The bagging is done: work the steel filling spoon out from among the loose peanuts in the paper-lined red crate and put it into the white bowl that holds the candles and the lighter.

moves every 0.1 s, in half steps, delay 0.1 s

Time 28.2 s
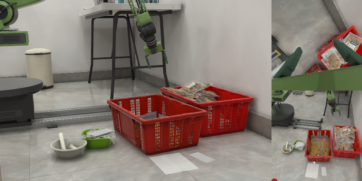C511 R533565775529592528596472494104e463405749

hold
B502500497
B506500488
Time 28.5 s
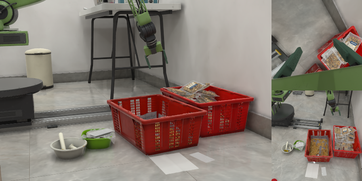C511 R533565775529592528596472494104e463405749

B512500475
B518500463
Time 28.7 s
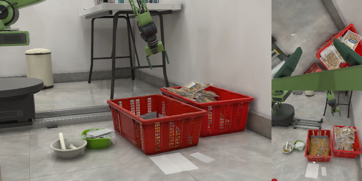C511 R536565770530592527596472491104e464405747

B524501453
B529502445
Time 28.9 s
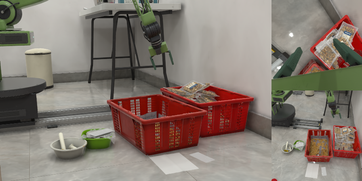C511 R543565756531592525595472485104e469405739

B533504437
B535506431
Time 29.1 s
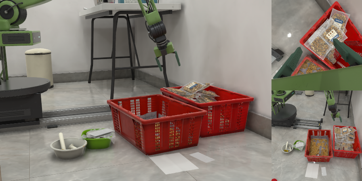C511 R551565736533592523593472477104e476405726

B537507427
B538510425
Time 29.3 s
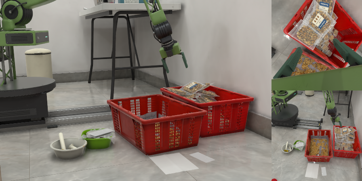C511 R559565711536592519590472467104e483405711

B537512426
B535513428
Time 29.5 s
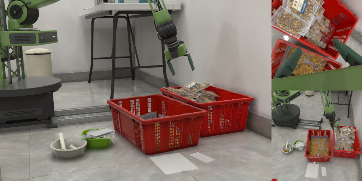C511 R564565686538592515585472456104e488405694

B532515432
B528515438
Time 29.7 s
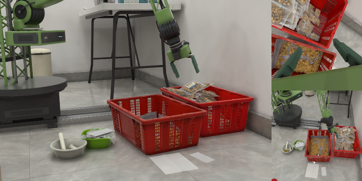C511 R565565661539592510580472447104e491405677

B524514446
B519513455
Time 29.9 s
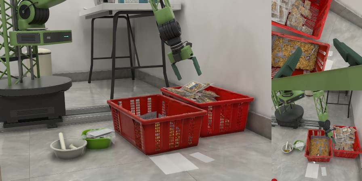C511 R564566642540592507575472440104e492405664

B514510465
B509506477
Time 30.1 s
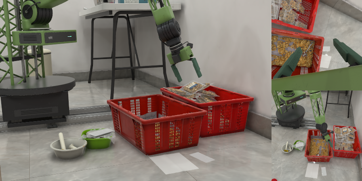C511 R562565629540592504571472435104e491405655

B504503489
hold
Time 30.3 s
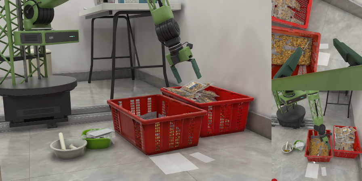C511 R561565623540592503569472433104e490405649

hold
hold
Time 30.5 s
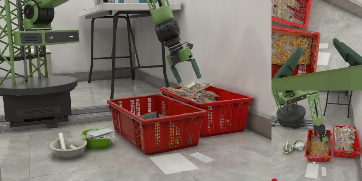C511 R561565623540592503569472433104e490405649

hold
R491514504501504504491
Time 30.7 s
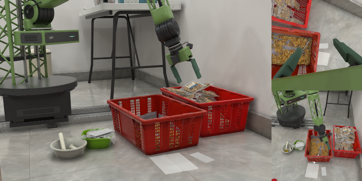C511 R561565623540592503569472433104e490405649

R479530507502508509482
R473544509501514513500
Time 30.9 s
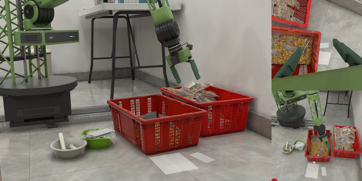C511 R559568624538592502568474431097e491405649

R470548510500518515486
R470552512498520514500
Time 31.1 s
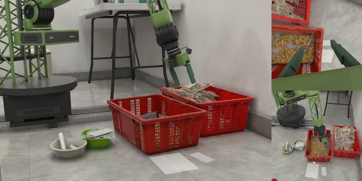C511 R556573625534594500565477427084e492408649

R468552512496522513489
R468552510494526513500
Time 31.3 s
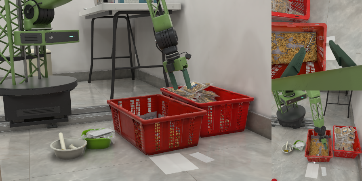C511 R553579626529596497560480422074e494411650

R469554508493528510489
R477544508496522507500
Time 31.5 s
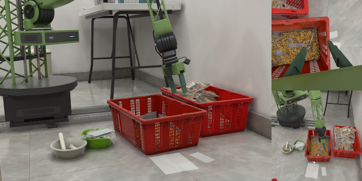C511 R549584627524597492552481417065e497414652

R486526504497514503500
R489518503498510501500
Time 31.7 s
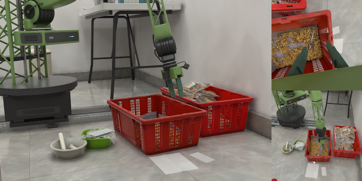C511 R547588627521597490546480414058e499418653

R491520504498510501500
R491518504496510499500
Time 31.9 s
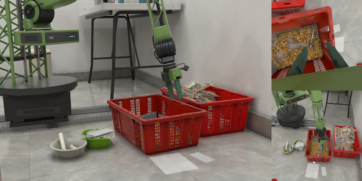C511 R546591628520597488543480412058e500419653

R491518504496508499500
R489522503497510497491
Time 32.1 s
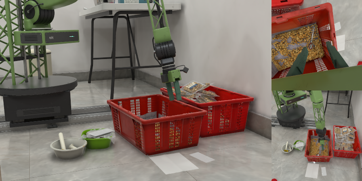C511 R545593628519597486540479411058e501421654

R486532504498516493500
R484538506498518493500
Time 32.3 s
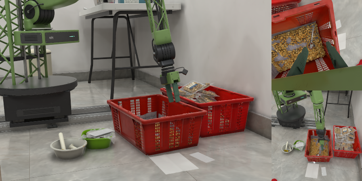C511 R544595628519597484536478409052e502423654

R481550507498524491491
R483558508501526490500
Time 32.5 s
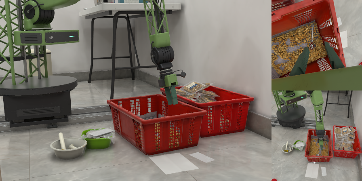C511 R542600629520596482529477407047e503425654

R484556506504524487500
R484562506506524485500
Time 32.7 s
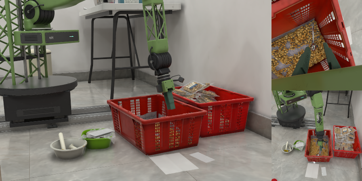C511 R540606630522595480519476405040e505431654

R486568504508526486500
R491568504510522488500
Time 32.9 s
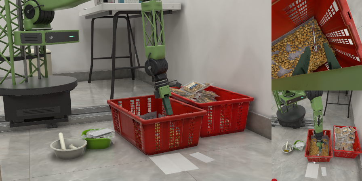C511 R538613630526595481508478403040e505437652

R496564501507516490500
R498554499504508493500
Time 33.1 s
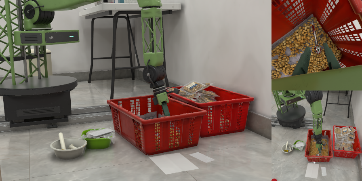C511 R538621631528594482500481402040e506445650

R501544498
R502532499
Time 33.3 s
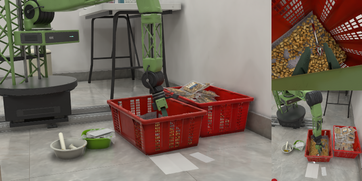C511 R537626630530594483497483402040e507451648

R502520499
hold
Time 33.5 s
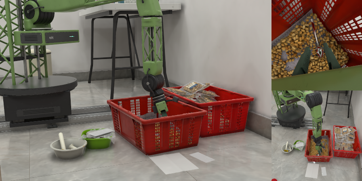C511 R538630630530594483497483402040e507455648

R500502500
hold
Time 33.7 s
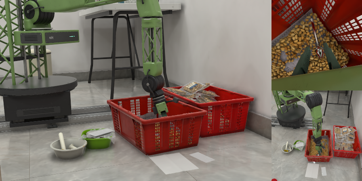C511 R538630630530594483497482402040e507456648

hold
R500500500500502500500
R500500500500502500487
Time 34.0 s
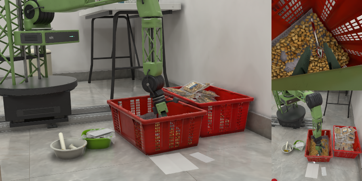C511 R538630630530594482497482402040e507456648

R502508499
R505522495500500500477
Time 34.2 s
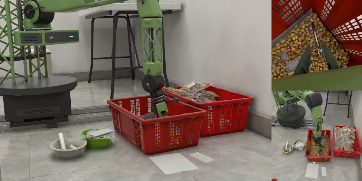C511 R538630630530594482497482402032e507456648

R510538493500502500500
R515548490500504500500
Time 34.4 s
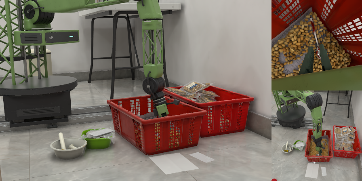C511 R539634630530594482496483402015e508458648

R513550491
R510542493
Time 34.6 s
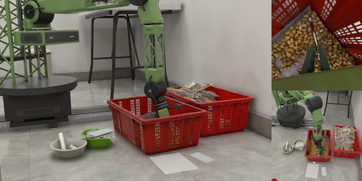C511 R541639628529594482495483402014e508464648

R510530494
R507522496
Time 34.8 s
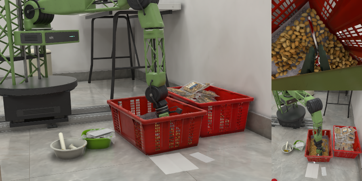C511 R542644628529594482495483402014e508469647

R505514497
R502510499
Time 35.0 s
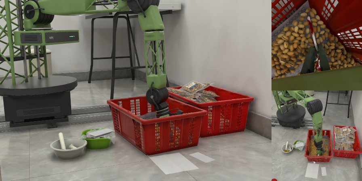C511 R542646627529594482495483402014e508472647

R502504499
R501504498
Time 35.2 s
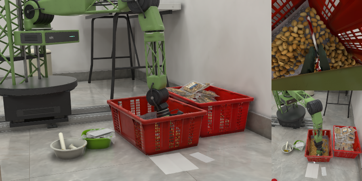C511 R543646627529594482495483402014e509473647

R501502498500500500486
R500502500
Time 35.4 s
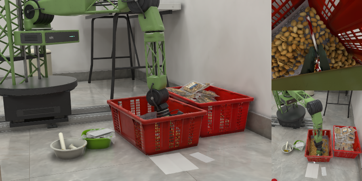C511 R543647627530594482495483402014e508473647

hold
hold
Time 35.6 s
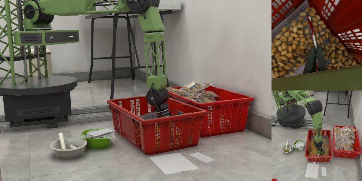C511 R543647627530594482495483402006e508473647

hold
hold
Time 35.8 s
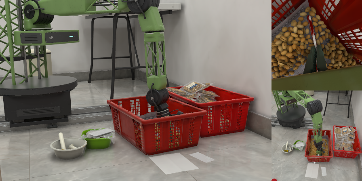C511 R543647627530594482495483402005e508473647

hold
hold
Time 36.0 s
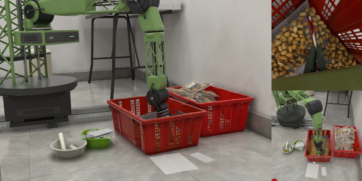C511 R543647627530594482495483402005e508473647

hold
R500500500
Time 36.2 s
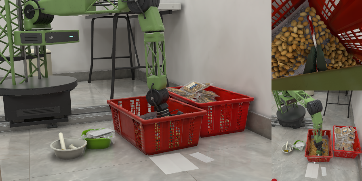C511 R543647627530594482495483402005e508473647

R500494500
R499484502
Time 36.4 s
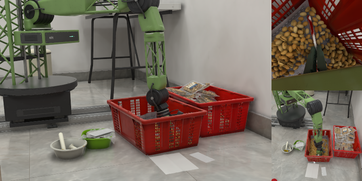C511 R543646627529594482495483402005e508473647

R497468503
R493454504
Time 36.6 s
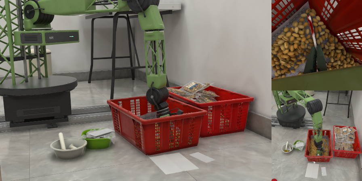C511 R542644627530594482495483402005e508471647

R490438506
R488424507
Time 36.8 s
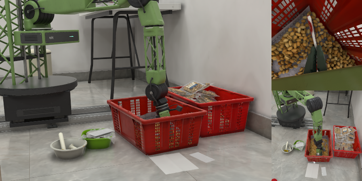C511 R542638628530594482495482402005e508466647

R485412508501500498500
R483406510
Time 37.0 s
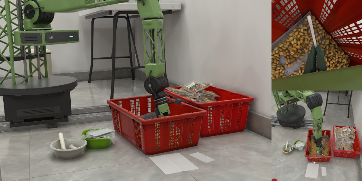C511 R540629629530594482495482402005e508458648

R477408514501502498500
R469412520
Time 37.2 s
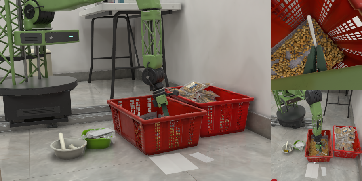C511 R538618630531593482494483402005e506447648

R457418525501502498500
R448426531499502498500
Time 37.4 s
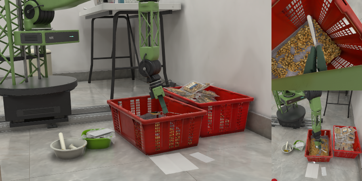C511 R534609632532593481493483402005e504437650

R438440536499502498500
R430452542
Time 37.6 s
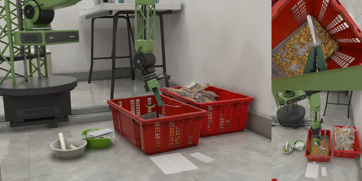C511 R528601636533592480492482402005e502429651

R425466545501502498500
R420476548499502496500
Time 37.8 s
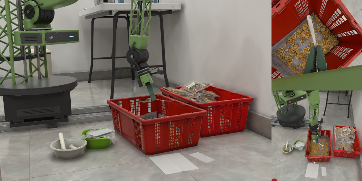C511 R519596641534592480492482402005e501423652

R418486547
R418490547501500498500
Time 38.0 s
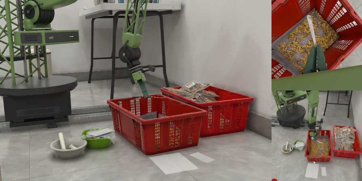C511 R510594647535591479491482402005e500421653

R417492549501502496500
R419492550
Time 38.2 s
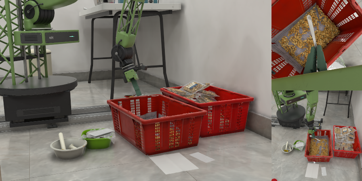C511 R501592652536591480490482402005e501422653

R427496544
R440496535500500500500
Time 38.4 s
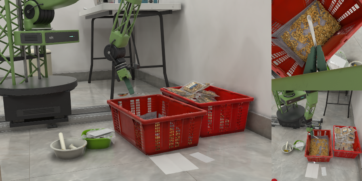C511 R492591658537591479489482402005e501424653

R456496525
R470498517
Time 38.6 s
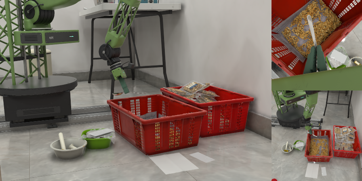C511 R486591661537591479489482402005e502427652

R485500508500500500500
hold
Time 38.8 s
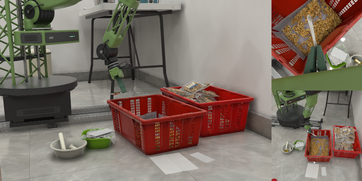C511 R484591663537591479489482402005e503428652

hold
R499502502
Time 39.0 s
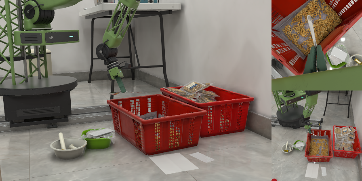C511 R483591663537591479489482402005e503429652

B499500493
R500500500 B499500479
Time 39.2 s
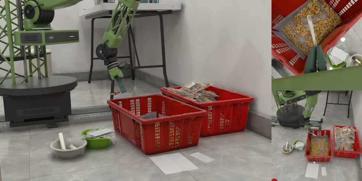C511 R483591663537591479489482402005e503429652

B500500465
B500500453
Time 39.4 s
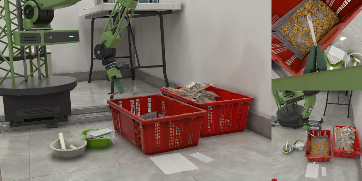C511 R480591657536591478485482403005e501429648

B500500442
B500500434
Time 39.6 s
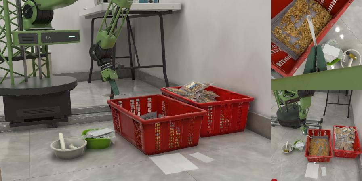C511 R473591646534591475478482404005e494429637

B500500431
B500500430
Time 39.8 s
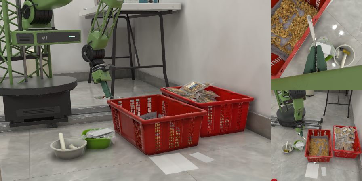C511 R463591633532591472468482407005e483429622

B500500431
B500500436
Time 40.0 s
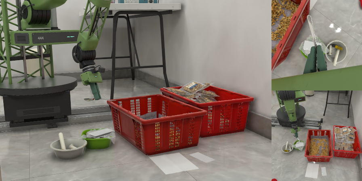C511 R451591621528591468458482411005e469429608

B500500444
B500500455
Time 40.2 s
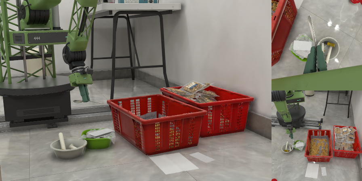C511 R439591611525591466449482416005e455429596

R500500500498502500500 B500500467
B500500481
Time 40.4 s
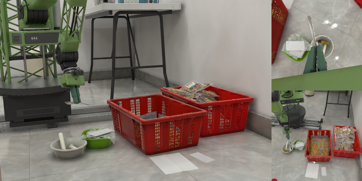C511 R431591605523590464444482419005e445429588

R500500500500500500500
hold
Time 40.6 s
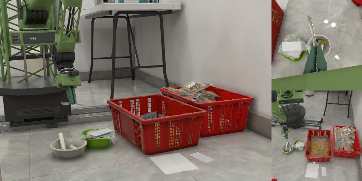C511 R427591603522590463441482421005e440429585

hold
hold
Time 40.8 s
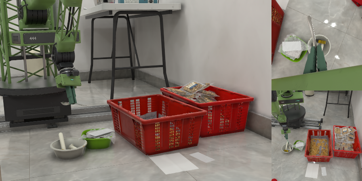C511 R428591603522590463442482421005e440429584

hold
R505518495500502498500
R509538487497502497500
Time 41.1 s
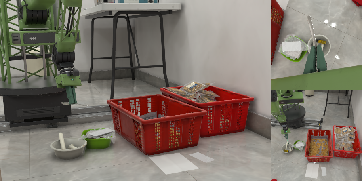C511 R428591603522590463442482421005e440429585

R514556482494504493500
R517568477491506490500
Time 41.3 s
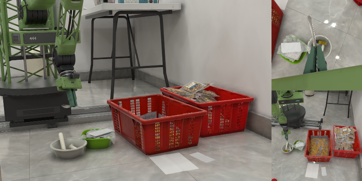C511 R429595602523590462441482421005e441434583

R518582475491508488500
R518586475488508486500
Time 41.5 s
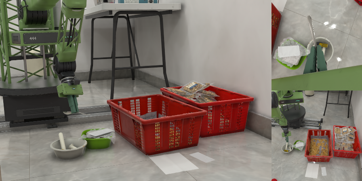C511 R431603600525588459439482423005e442444582

R510592483488508484500
R500592492490508486500
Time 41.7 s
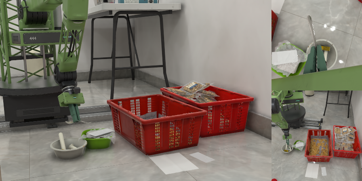C511 R433612597528585455435482426005e443456580

R491582504494506491500
R484568512497502495500
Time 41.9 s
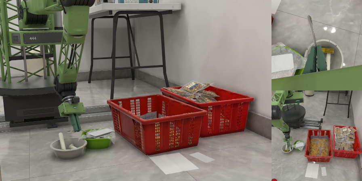C511 R433623595531582451432483429005e443471578

R483552515
R485540514
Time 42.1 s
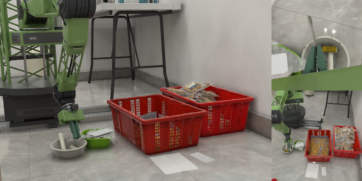C511 R431631597532580450431483430005e442481577

R488528511
R492520508
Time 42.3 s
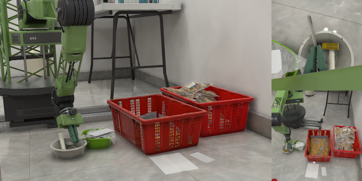C511 R430635598532580450431484430005e441487577

R495514505
R497510503
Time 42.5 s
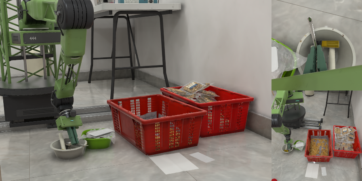C511 R429637599532580450431484429005e440490577

hold
R500510500500502500514
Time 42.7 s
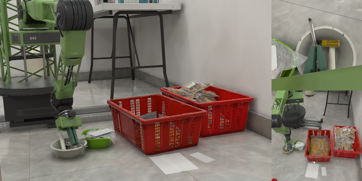C511 R428637600533580449431484429005e440491576

hold
R500504500
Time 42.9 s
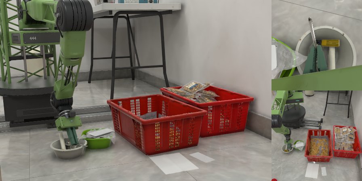C511 R428638600533580449431484430010e440492576

hold
hold
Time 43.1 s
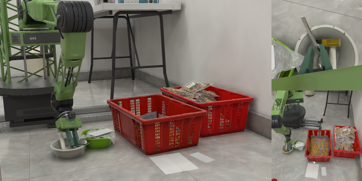C511 R428639600533580449431484430020e440492577

R500500500
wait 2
R499490502
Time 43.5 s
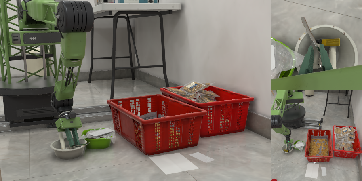C511 R428639600532580449430484430020e440492577

R497476505500500500506
R494460510
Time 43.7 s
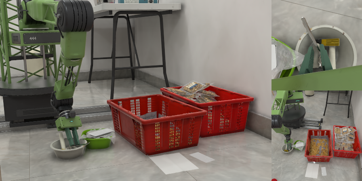C511 R428637600532580449430484430020e440492577

R491448515500500500540
R490436517500500500538
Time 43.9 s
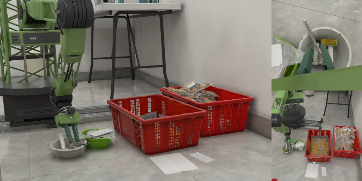C511 R427632601532580449430484430028e440488576

R488426519500500500540
R488420519500500500540
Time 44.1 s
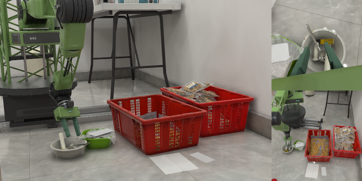C511 R426624603532580449430484430053e440483576

R488422519500500500540
R490430517500500500529
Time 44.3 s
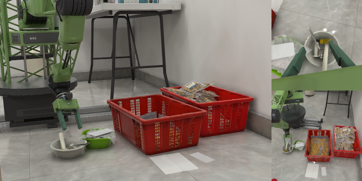C511 R425615606532580449430484430082e440476576

R491444515
R492460510
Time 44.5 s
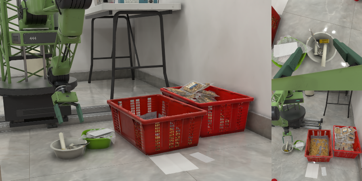C511 R423608608532580449430484430104e440469576

R496472507
R499486504
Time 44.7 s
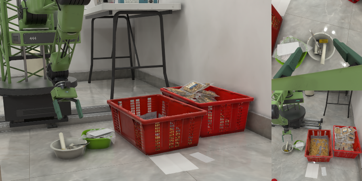C511 R423604609532580449430484430104e440466577

hold
hold
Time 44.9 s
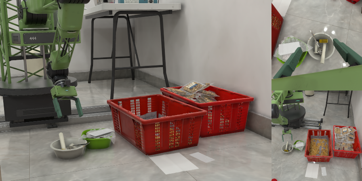C511 R423603609532580449430484430104e440464577

hold
hold
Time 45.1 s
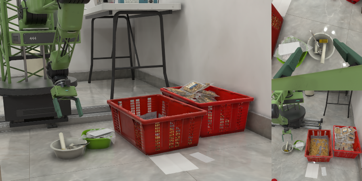C511 R423603609532580449430484430104e440464577

hold
hold
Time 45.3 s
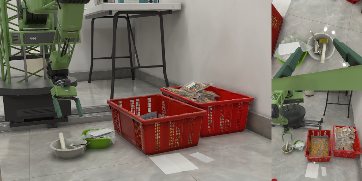C511 R423603609532580449430484430104e440464577

hold
hold
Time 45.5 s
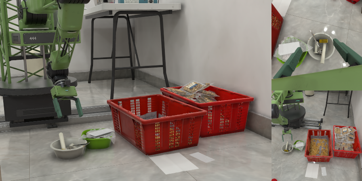C511 R423603609532580449430484430104e440464577

hold
hold
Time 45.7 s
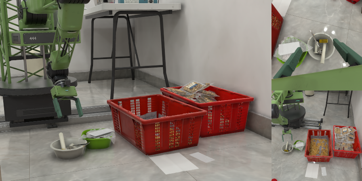C511 R423603609532580449430484430104e440464577

done
